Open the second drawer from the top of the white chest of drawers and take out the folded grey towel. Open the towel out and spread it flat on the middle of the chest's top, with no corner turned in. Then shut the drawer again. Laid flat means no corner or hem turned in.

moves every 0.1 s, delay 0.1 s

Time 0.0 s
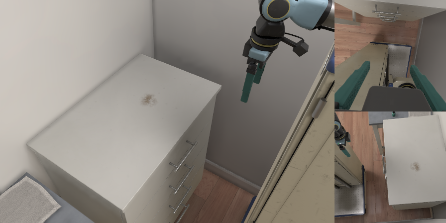C546 R559626393500600500555500583080e644587378

hold
R500503500500499500500
R499509501501497500496
R497519501502493501500
R495531501503489501497
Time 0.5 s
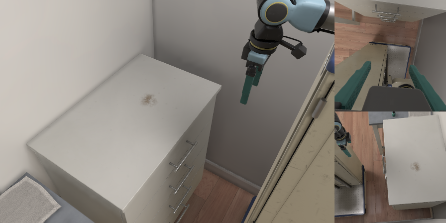C546 R559629394500600501552499585076e644587378

R493540502504487501500
R492545503505485501497
R492546503505484501500
R491545502505483501496
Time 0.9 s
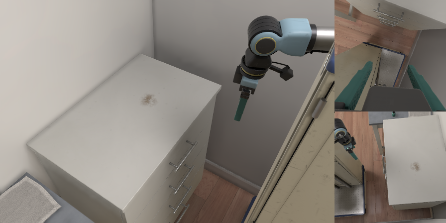C546 R555648395498600507533494594070e645586376

R491544502505483502500
R492545502505484502497
R492544502505484501500
R491543502504483501497
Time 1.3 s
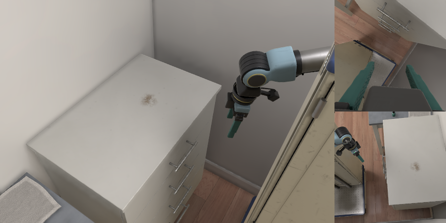C546 R551668396494599514508487599063e643587379

R491543502504483502500
R492542502505484502497
R492542502505484502500
R492543502505483501497
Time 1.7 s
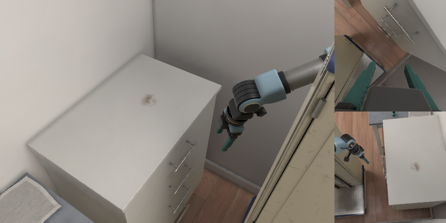C546 R548685396489598518486481597057e638588386

R492543501505483501500
R491543501505484502496
R491543501505484502500
R492543502505484501497e470514519
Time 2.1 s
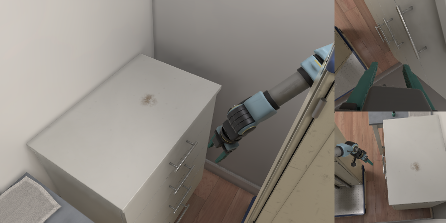C546 R543707397481596522460472587050e627591395

R492544502505483501500
R491545501505483502497
R490545501505484502500
R491545502505484501497
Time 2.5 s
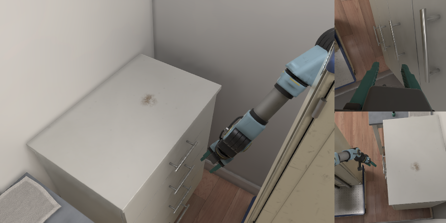C546 R539728398474594523440465572044e613598401

R491544502504484501500e463524508
R492541501504485501500e466526511
R494532500504489501500
R496520500502493501500
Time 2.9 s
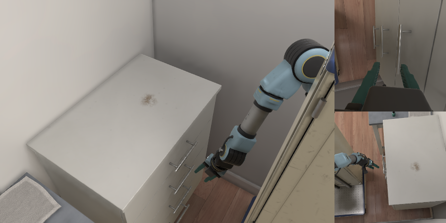C546 R536747398468592522426461554041e596609405

R497509500501496501500
R499503501
hold
hold
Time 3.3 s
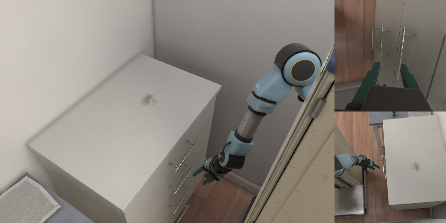C546 R535751398466592522423460550041e591613407

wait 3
R500498500
hold
hold
R500500501500500501487
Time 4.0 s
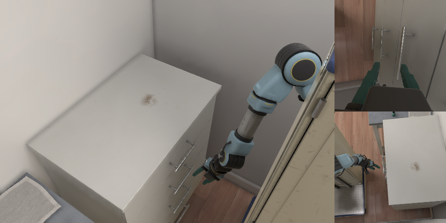C546 R535751398466591522423460550041e592613407

R497503503501500501500
R493507505501500502500
R486514510502500504500
R480520515504500505500
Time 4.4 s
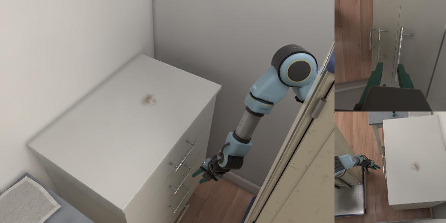C546 R532753400464590523424457549028e590615408

R479524515503500505500
R482525512502500504500
R485524510
R488521508
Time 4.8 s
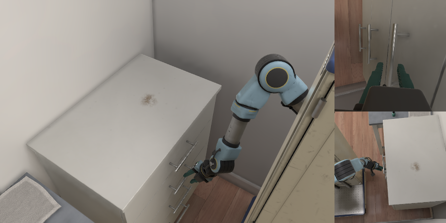C546 R523764406459587527427451547028e582627415

R492516506
R495511504500500501484
R497506502
R499503500500500500475
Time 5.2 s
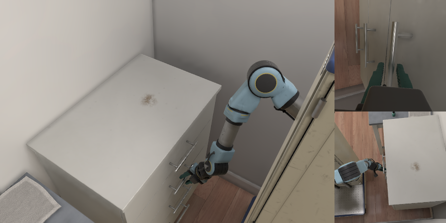C546 R520771409458587527428450548020e577635418

R499501500
R500502500
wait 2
R503503498500500499500
R508503495499500498500
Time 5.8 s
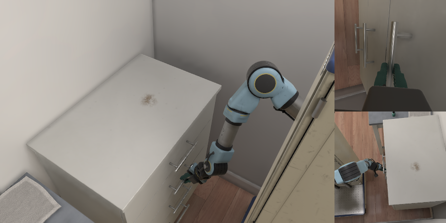C546 R520771409458587527428450547012e577636418

R516503489498500496500
R523503485496500493500
R531503480494499490500
R536503476493499489500
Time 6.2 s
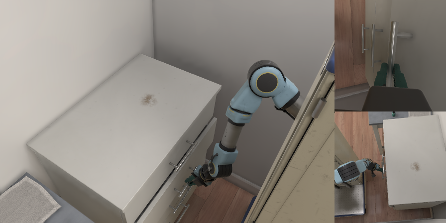C546 R526771404462589525426454549012e577635418

R540503474493500489500e502488487
R540503474494500489500e501489486
R539503475494500489500
R539503475494499490500
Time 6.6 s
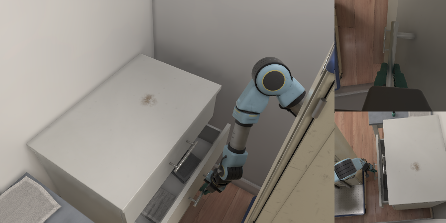C546 R542771394474595517421469552012e579629414

R539503475494499491500
R538503476495500492500e500501501
R532503480497500494500e499506508
R526502484498499495500e498506507
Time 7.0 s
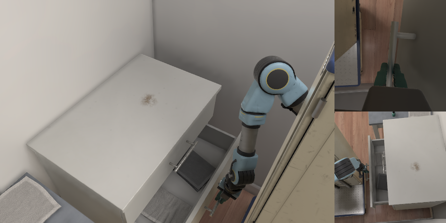C546 R558771384484598510418481554012e581627413

R518502489498499496500e498503502
R512502493498499496500
R507502497
hold
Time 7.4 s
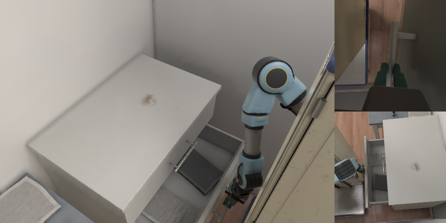C546 R564771380487599508417484554012e580629415

hold
hold
R502501500500500499512
R502499500500500498500
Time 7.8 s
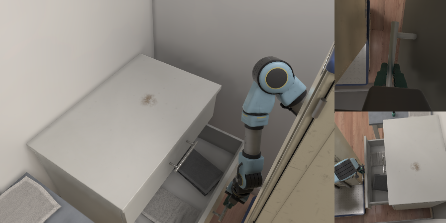C546 R564772380487599508417485554012e580629414

R502493499499501497500
R502485499498503497500
R503475499498506494500e519477497
R503465500497508492506e527474503
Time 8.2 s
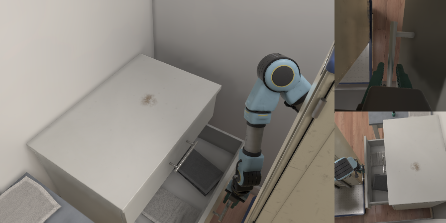C546 R565767379492599507419490557024e583625412

R500457503497508492500e534474512
R497453507497507493505e538479520
R496452512497506493500e539484523
R493454518497506494503e536488522
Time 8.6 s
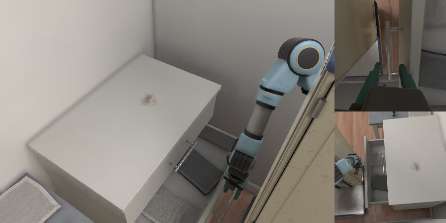C546 R564748381503600503425501567035e597613417

R489465529498505495500e528495522
R486478539e519502521
R484491546500501498500
R484500547
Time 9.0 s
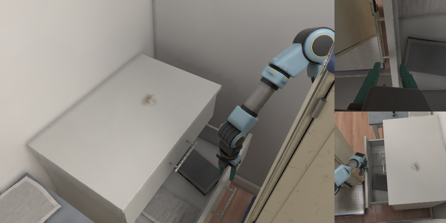C546 R559735395509600500429507570038e610611426

R486515542
R489529533501500500503
R494541519
R498547506e477528512
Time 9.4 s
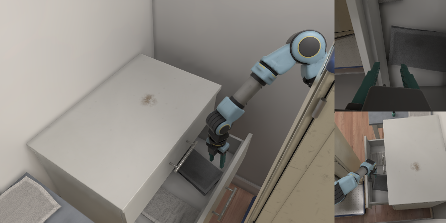C546 R553742411511599500430508571041e609619436

R500551501500500501500
R501550500
R501546499
R500540499
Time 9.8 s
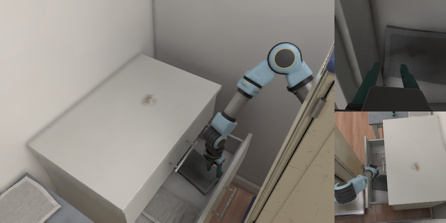C546 R553766413510599500430508571041e598632440

R500529500
R500517501
R501508500
hold
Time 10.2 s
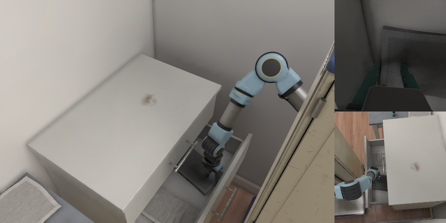C546 R553778412510599500430507571041e590641440

hold
R500499500
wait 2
R501500500
R502502499
R502504498e498504502
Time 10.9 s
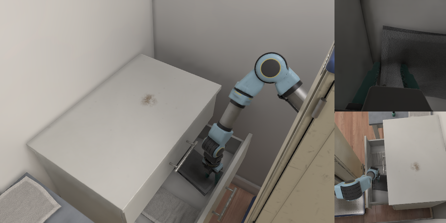C546 R553778412510600500430507571041e590641440

R501505499e498505502
R500505500e498505501
R500504500
R500504500
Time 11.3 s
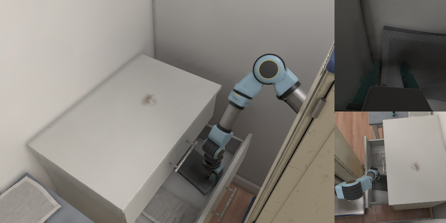C546 R553780412510600500430507571041e589643441

R500505500
R500499500
hold
hold
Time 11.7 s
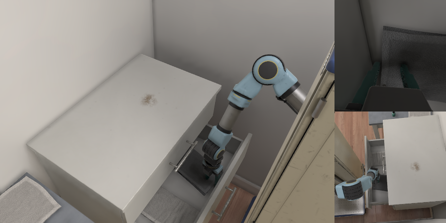C546 R553781412509600500430507571040e588643440

hold
hold
hold
R498502503506499505500
R495504506510499510491
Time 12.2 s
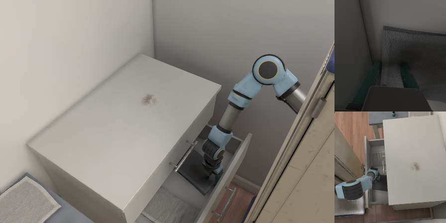C546 R553781412510600500430507571041e588643440

R495502504507499507500
R498500502502500503490
R499500502501500501490
R499501502500500500490
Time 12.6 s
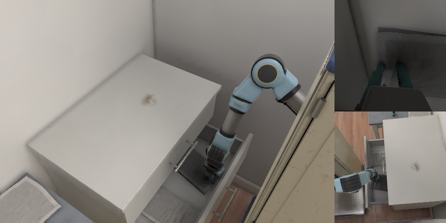C546 R551782414500600510429493570026e584638432

R498500501500500500490
R499500501500500500492
R499501501500500500494
R499501502500500500495
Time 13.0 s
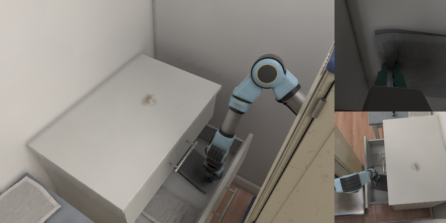C546 R551782415500599510429493570009e584638432

R498501502
R498500502
R499496502
R499491502
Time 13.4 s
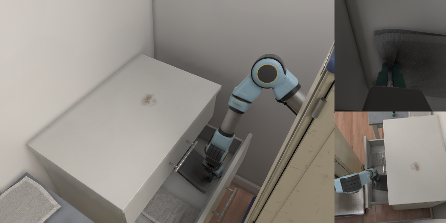C546 R550781415500599510429493570008e584638432

R498482503
R497476503
R498483502
R500494501
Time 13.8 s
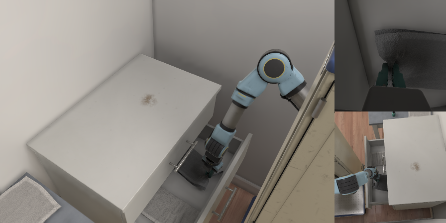C546 R549774416500599510429493570007e588634432

hold
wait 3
R499493499
R498485497499500501500
R497473495499499502500
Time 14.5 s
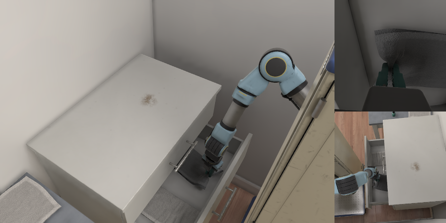C546 R549772416500599510429493570007e590632432

R496462493499499502500e522477499
R494454491498499503500
R493450490498499504500
R493449488499499504500
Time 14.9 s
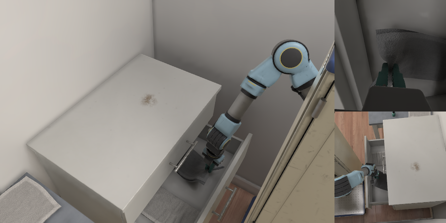C546 R546757413496600508428492569007e599622431

R493449486499498503500
R492450483500497503500
R492451480502497504500e522477482
R492453477503497504500
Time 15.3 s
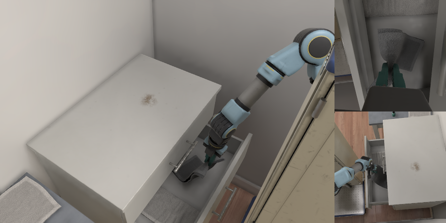C546 R543734407490599507427488567007e611610425

R492454477503497504500
R490454476503496505500
R489454477503496505500
R487453480504496505500
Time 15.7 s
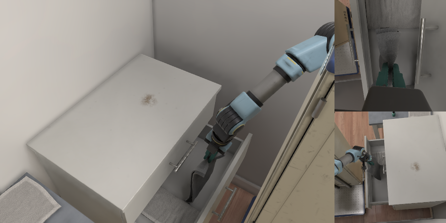C546 R539714397483598511424480562007e619600415

R483452483505497506500
R479452488506497508500e511490481
R475453492507497509500
R469457499507497509500
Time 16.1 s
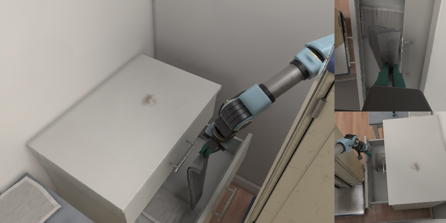C546 R531693389473595518424468556007e625594405

R463462504507498510500
R457475513507498511500
R453487520506498511500
R453497525505499510500
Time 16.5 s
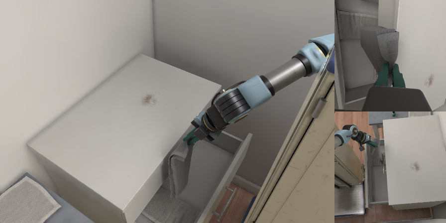C546 R515677391459588526428452550007e623594402

R454503526505500510500e472516514
R455506526504500509500
R456508527503500509500
R458507526503499508500
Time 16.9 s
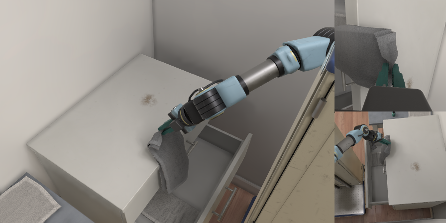C546 R494678402448579531435439546007e610601408

R460507525503499507500
R462508525502500506500
R463508524502500505500e476523512
R464507524502500505500e476525512
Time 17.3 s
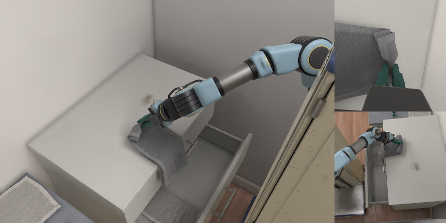C546 R476681413440573533441432543007e598610412

R465507523502499505500
R465507523501499505500
R465507524501500505500
R465507523502500504500
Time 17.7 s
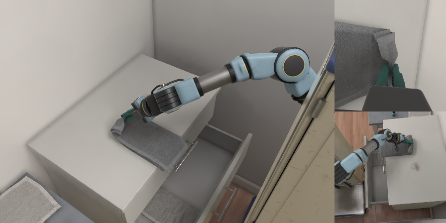C546 R460685424436569534445428541007e587622417

R466507523502500504500
R466507522501499505500
R469506521501499505500
R477504516
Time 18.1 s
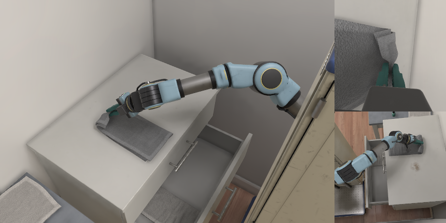C546 R445689434432565535448424540007e577636418

R486501510501500502521
R492498505501500502500
R496496504
hold
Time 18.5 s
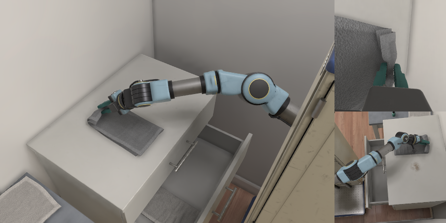C546 R437690439430562535450422539018e571644417

R500498500
hold
hold
hold
hold
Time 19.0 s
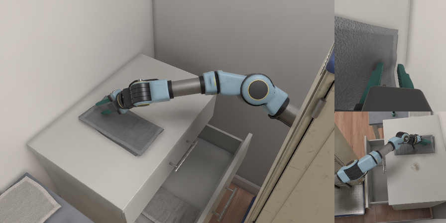C546 R436690440430562535451422539028e571645416

R501492500
R501485499500501500500e501500500
R506478494497505500500
R512476490493509500503
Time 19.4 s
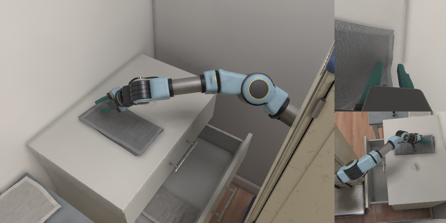C546 R437686439431562536451422540028e571644416

R518483483489515500500
R523497478485520499504
R525502476484522499500
R526502476484522498506
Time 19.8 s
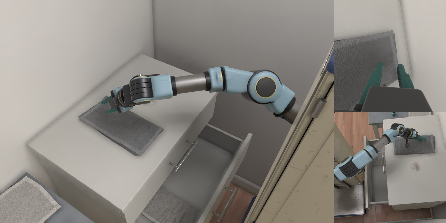C546 R445681431440570540464432565028e573638412

R525503476483522498500
R524503477483523499500
R524503476483522499500
R524502476484522499503
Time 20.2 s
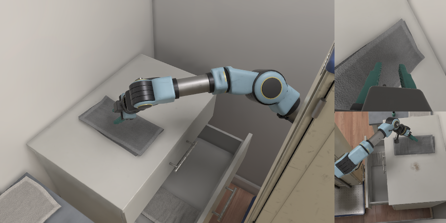C546 R456682420455580539490452587034e573633406

R524503475484522498500e501498497
R524503475483522498500e502497499
R525503476483522499500e505493500
R524501474484522499503e507491500
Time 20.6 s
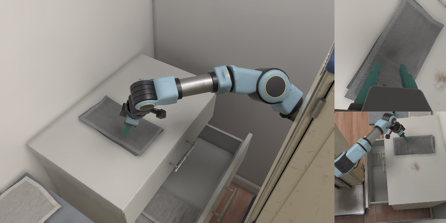C546 R466684410468590530521476595037e575631405

R524502474484521499500e506491502
R523502475485520499500
R518501482488515499500
R511500488492509499500
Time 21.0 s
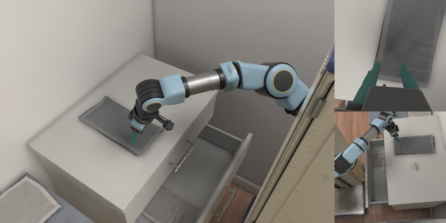C546 R476685398477596517550496587040e578626405

R505499494
R502499498499501500500
hold
hold
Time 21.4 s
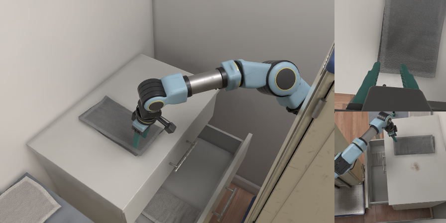C546 R478685396478597514554500584040e580625406

R499502500
R497506499500501500500
R495511498
R494514497
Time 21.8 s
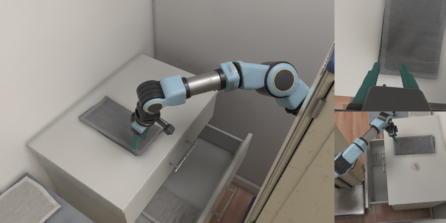C546 R477687396478597514555500583040e579626406

R495512497
R496508498
R498503499500501500500
hold
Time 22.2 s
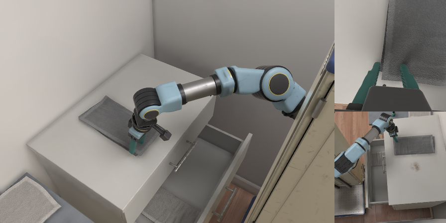C546 R475692395479597514555500583040e576628405

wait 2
R501500500
R501501500
R501502501
R501504501
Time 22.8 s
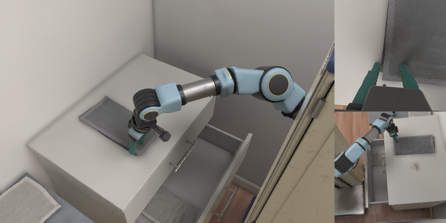C546 R475693395479597514556500583040e576629405

R501505500
R501505500
R500505500
R501499500
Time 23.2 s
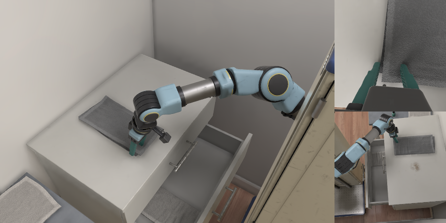C546 R475695395479597514556500583040e576629405

hold
hold
R500500500
hold
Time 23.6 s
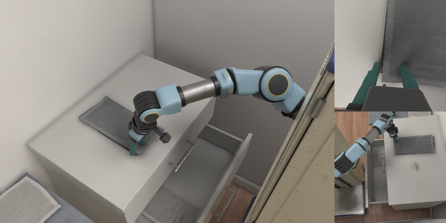C546 R475695395479597514556500583040e576629405

hold
R502499502500500500487
R503499504500500500490
R504498505500500501490
R504498505500500501490
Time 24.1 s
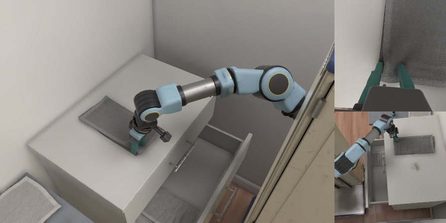C546 R475695396479597514556500583030e576629405

R504498505500500500490
R503498504500500500490
R503498504500500500491
R502498503500500500495
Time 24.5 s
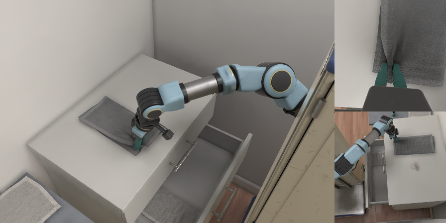C546 R477694398479597515556500583008e578627407

R502495502
R502491502
R503484503
R503480503
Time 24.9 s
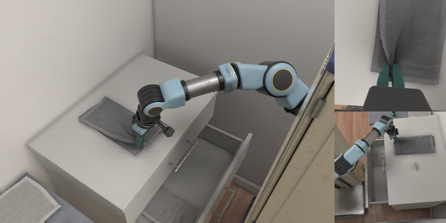C546 R477692399479597515556500583005e579626407

R502486502500500500490
R501495500
hold
hold
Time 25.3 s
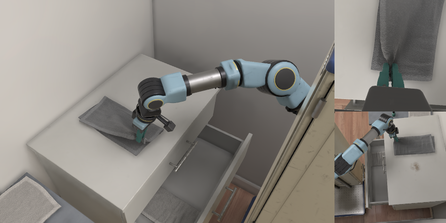C546 R478687400479597514556500583004e580625407

hold
R503495504
R506489508
R511481515501500499500
R517476521503501498500
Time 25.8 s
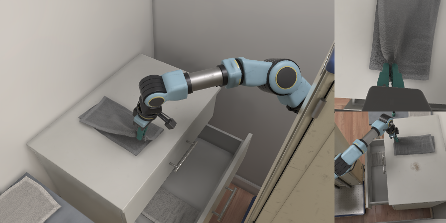C546 R479685401479597515556500583004e581624407

R523475530504502498500
R528481536504502497500e521486513
R530490541504502497500e523487516
R531499541505503497500e524487515
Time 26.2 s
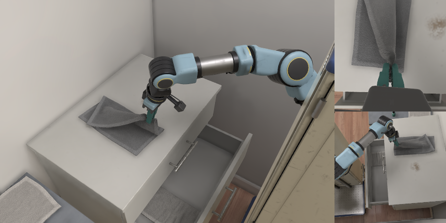C546 R488675414482596520558494582004e589617411

R530508540504502497500
R528516537503502497500
R525522533503502498500
R522524528503501499500
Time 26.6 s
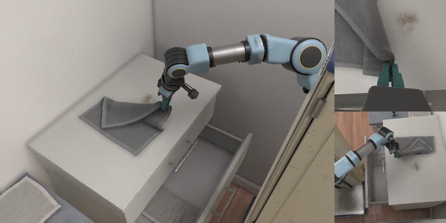C546 R501679432487596526560487579004e599612418

R517524522
R513523516
R509519511
R506512508500500499520
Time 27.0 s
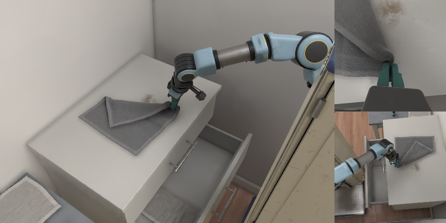C546 R509690442488595528560485578004e605611422

R503506505
R502501503
R503498503
R504496505
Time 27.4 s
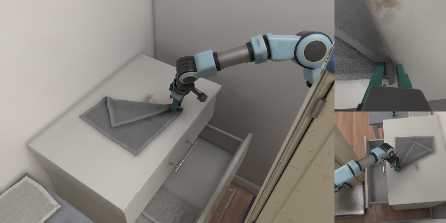C546 R511694444488595528560484578024e605612423

R506495507
R507494508e507498504
R507494509e508498505
R507494509e507498503
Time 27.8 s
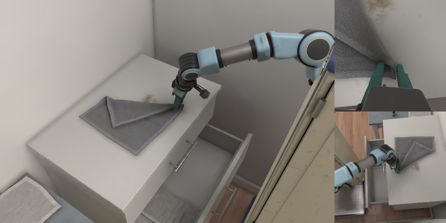C546 R513692447488595528560484578024e607611424

R505496505
hold
hold
R501493500
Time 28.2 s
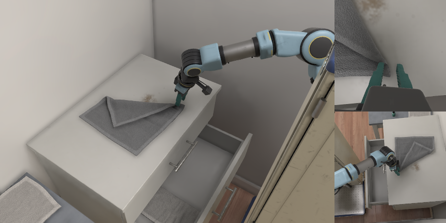C546 R515691450488595528560484578024e609610425

R499487500500500501500
R492480498500497502500
R483478495500493504504
R468485489499487507500
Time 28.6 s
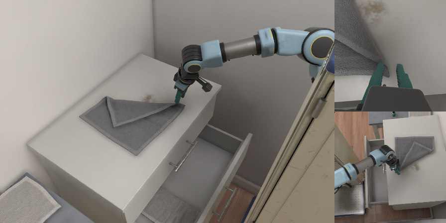C546 R513686449487595528559485579024e610609424

R455494485499482510507
R450499484499479511500e484518513
R450499483499479511510e483522515
R450499484498479512500
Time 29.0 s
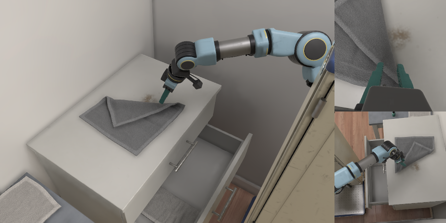C546 R495682443468593521539493592031e605614427

R450498483498478512503
R451499483499479512500
R452499482499480512500
R456498484499481510500
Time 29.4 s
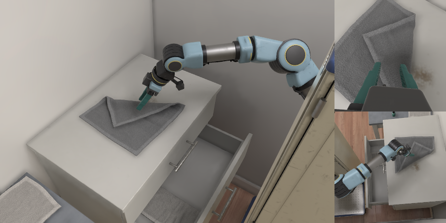C546 R473682436449586505508499600037e595626432

R463498487499484509503
R474499490499489507500
R485499494499494504500
R493498497500497502500
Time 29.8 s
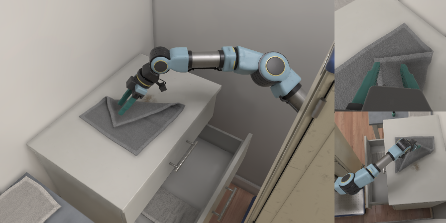C546 R458682431440579491485500599040e585639433

R499498499500499501500
R501499500
hold
R501500499
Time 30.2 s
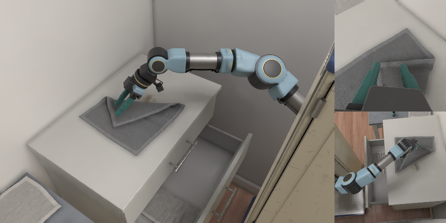C546 R455681429438578488481500598040e583641433

R501503495500498499500
R500507491501495497500
R500515488501494495500
R500520489501494496500
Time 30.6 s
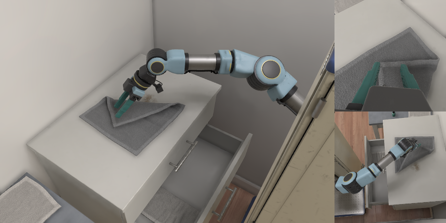C546 R455683427440579486478500597040e582642432

R500519493501496498500
R500513498
R501505500e498505504
R501501500
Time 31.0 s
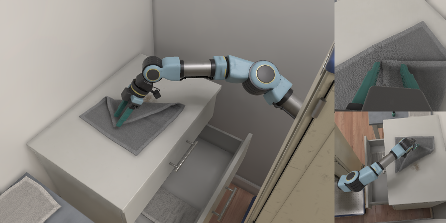C546 R454691424445582484472500596040e579646431

hold
hold
hold
R500500500
R500502500
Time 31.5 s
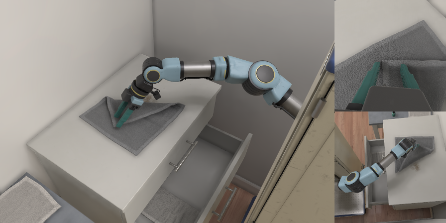C546 R454692424444582484472500596040e579646432

R501504500
R501504500
R501504500
R501505500
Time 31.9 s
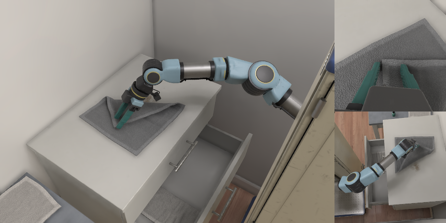C546 R454694424444582484472500596040e579647433

R501505500
R501499500
hold
hold
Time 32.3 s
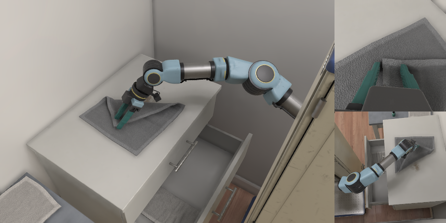C546 R454694424444581484472500596040e580647433

hold
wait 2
R500499502500500499490
R499499505500500499490
R499499506500500500490
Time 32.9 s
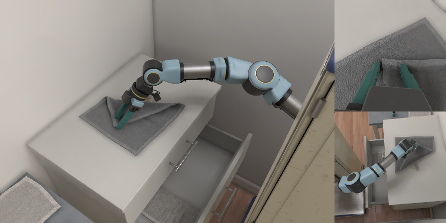C546 R454694425445582484472500596038e579647433

R499498505500500500490
R499497506500500500490
R499498505500500500490
R499498504500500500491
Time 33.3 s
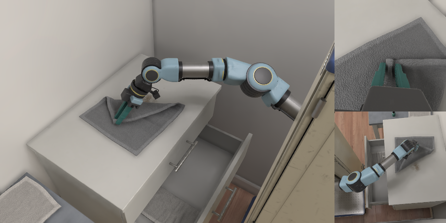C546 R454694427445582484472500596018e578649432

R500498503500500500495
R500495502500500500495
R500491503
R500484503
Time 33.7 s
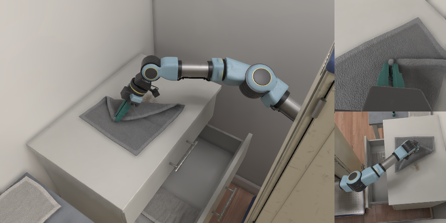C546 R453693429445582484472500596005e577649431

R499480503
R500486501
hold
hold
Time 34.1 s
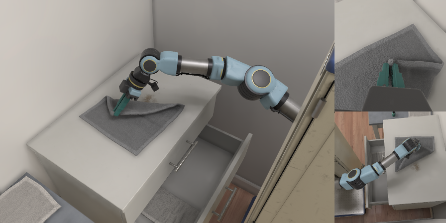C546 R453687430445582484472500596005e576648428

hold
R500498500
hold
R501499500
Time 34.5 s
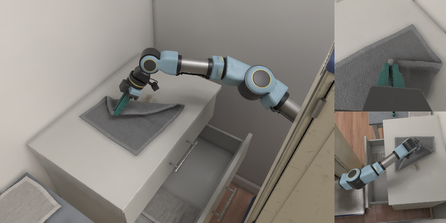C546 R453686430445582484472500596005e576648428

R501499501500501501500
R501495505500503501500
R502489510500506501500
R503482517501510502500
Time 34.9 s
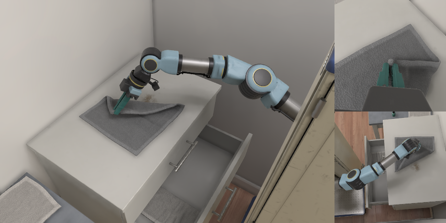C546 R453686431444582485474500597005e576648429

R504478524502515503500
R505480527502517503500
R505483527501517504500
R504488528501517504500
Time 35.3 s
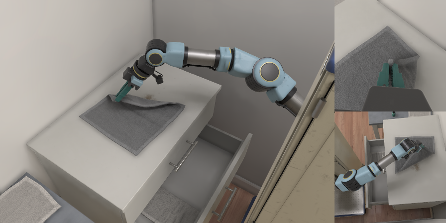C546 R454677442439579500497497600005e581641429

R504492528502517503500
R504495528502517503500e505493500
R505497528502517503500
R505501530502517503500
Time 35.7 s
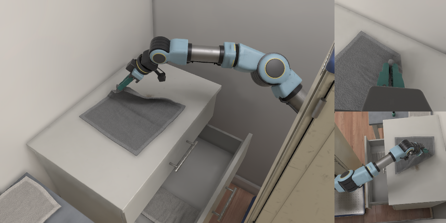C546 R456674453437576516520496598005e584636430

R505504531502517504500
R505509532502517504500
R506514534502517503500
R506520535501516503500
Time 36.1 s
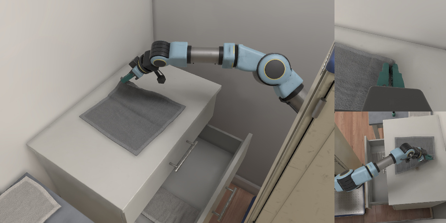C546 R458678469440572536548495588005e585634429

R506523535501513503500
R505525529501509501500
R504523522
R503519515500502500500
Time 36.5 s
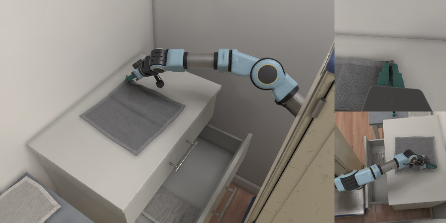C546 R460688483446570547562496579005e582639429

R502512510500501501519
R503506506
R505501506
R506497507
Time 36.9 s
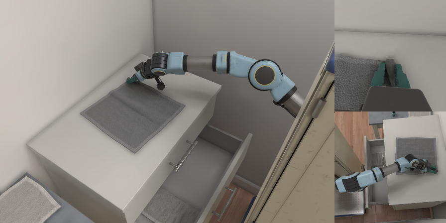C546 R461694487446569547563496578023e582642432

R508496509
R510495512e509499509
R512494514
R514494517
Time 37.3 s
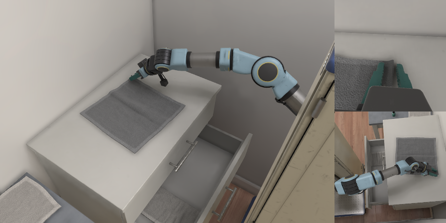C546 R464692491445569547563496578024e585641434

R513493516
R509492511
R504489504
R502484502
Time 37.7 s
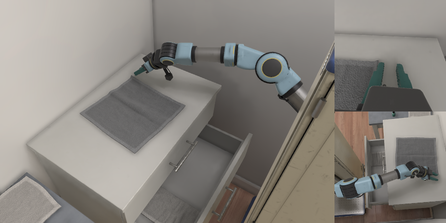C546 R469689497445569547563496578024e589639438

R502480502
R502483501
R502489500
R501494500
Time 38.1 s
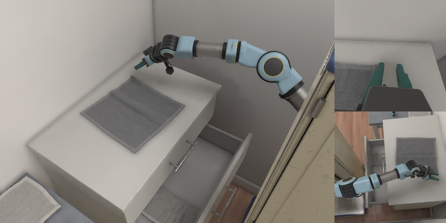C546 R470682498446569547563496578024e589638437

hold
hold
hold
R504499495500499499500
R508499489501497498497
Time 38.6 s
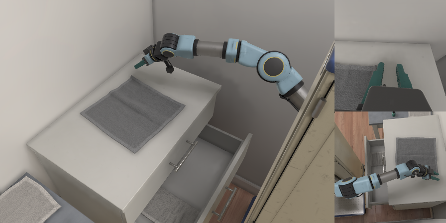C546 R470682498446569547563496578024e589638437

R515498480501495496500
R522498471500492494500e524474501
R529497463500490492500e530470499
R532498458500489491495e530469495
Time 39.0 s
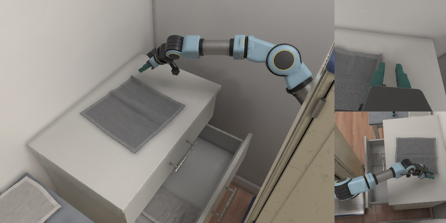C546 R476681490446572544556492582021e597629437

R534498456500488490500e529471492
R535498456500488490497e528474491
R534498455500488490500e526476490
R534498455500488490497e524479490
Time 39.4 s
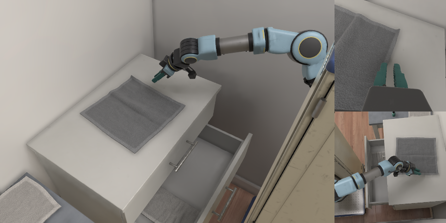C546 R491681471450579535539484591013e610616433

R534498456500488490500
R534498456500488489500
R534497455500488489500
R535497455499488490500
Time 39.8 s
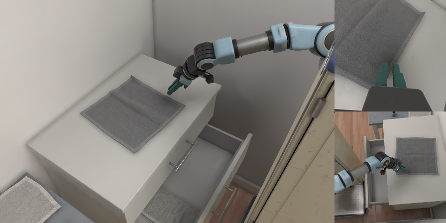C546 R506681452457586528519479596009e621606427

R535498456499488490500e521486488
R534500456500488490497e519488488
R534503456500487490500e517489487
R534508456500486490493
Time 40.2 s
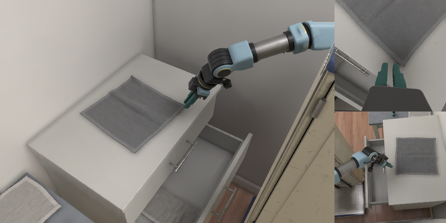C546 R521680432465591521499477597007e630599420

R532515459499485491500
R530521461499484491500
R528527464499484491500e503501503
R527531467499484492500e498504508
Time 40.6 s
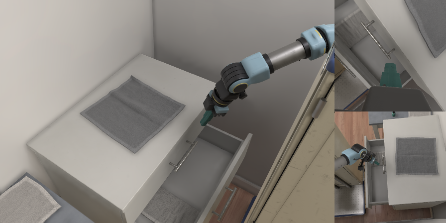C546 R535687414475596514473479594000e635596415

R524534470499483493500e494506511
R523537470499483493500e489507512
R523538471499483493500e485509512
R523537471499483493500e481511512
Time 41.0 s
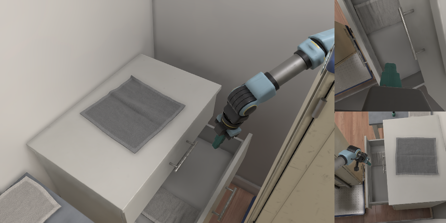C546 R546702400483598508448484584000e633598419

R522537472499483493500
R522539473499484494500
R519541476499486495500
R516542481499489495500
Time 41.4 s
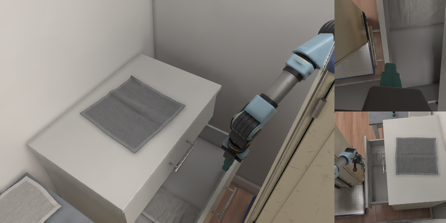C546 R556720387491600504427491568000e623603423

R512543486499492496500e464520505
R507543491500495498500e464522504
R503543496
R500542499
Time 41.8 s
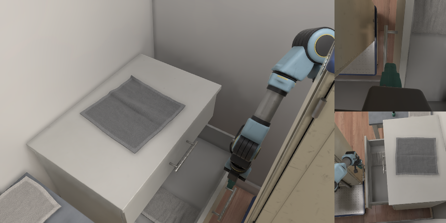C546 R561739381497600502419496558000e607611425

R495535503501500502500
R489525508502500505500
R482513512505500508500e488506494
R476503516507500510500
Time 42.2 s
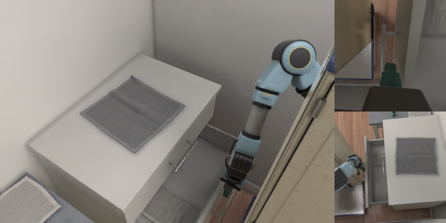C546 R559755382494600503419493558000e595619423

R468499521508500513500
R465499523509500514500
R464499524510500515500
R465498523510500515500
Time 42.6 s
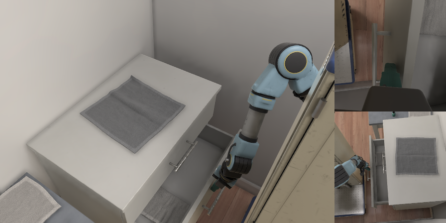C546 R546756391476596515422472555000e592620420

R466498522510500516500
R467499521510500516500
R468499520510500515500
R471498519509500514500
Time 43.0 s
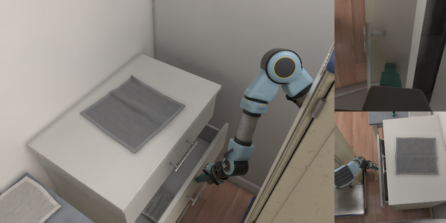C546 R531756401455585529431447549000e587626422

R475498517507500511500
R480499514505500507500
R484499511503500504500
R487499509501500502500
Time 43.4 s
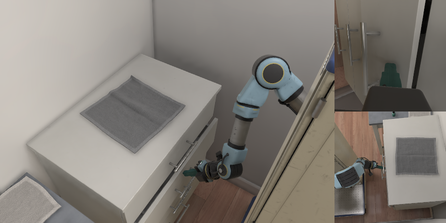C546 R520756408442573537441431543000e582633424

R490499508501500501500
R491499506
R492499505500500501500
R494499504
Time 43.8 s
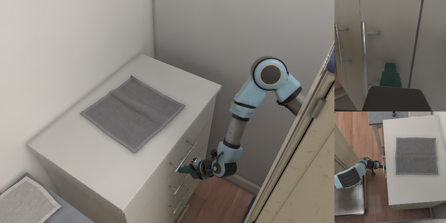C546 R514756412441571539443429541000e582635425

R494499504
hold
hold
R499499501500501500500
R505498497499501499540
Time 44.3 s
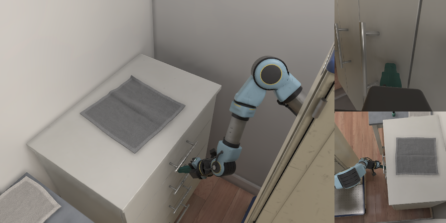C546 R514756412441571538442430542000e582635425

R517497489498500497540
R529495481497500495540
R536491477495500492540
R538487475493500489540
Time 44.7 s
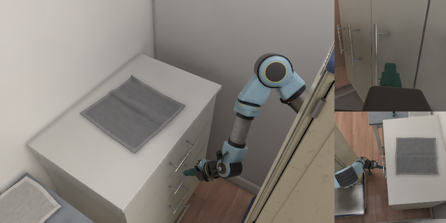C546 R523754406446576535438435545000e584631424

R536485477492500487540
R531485480492500488540
R522489485494500491540
R514493491496500494540
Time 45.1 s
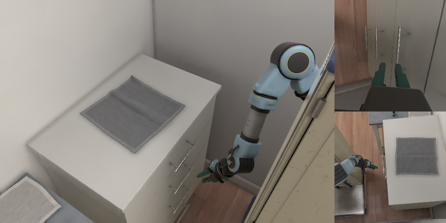C546 R537748397459588526429452551023e593618418

R507496496498500497540
R502498499499500499540
R500500500500500500535
hold
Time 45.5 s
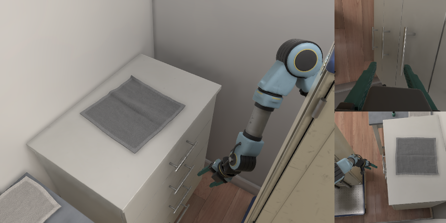C546 R540747395463590524427456552054e596614416

hold
hold
hold
hold
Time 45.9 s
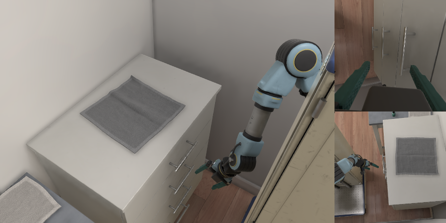C546 R540747395463590524427456552080e595614416

hold
hold
hold
hold
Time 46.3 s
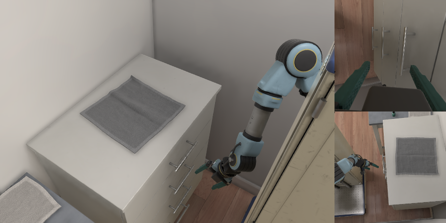C546 R540747395463590524427456552080e595614416

hold
hold
hold
hold
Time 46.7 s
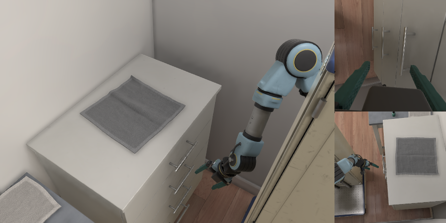C546 R540747395463590524427456552080e595614416

done
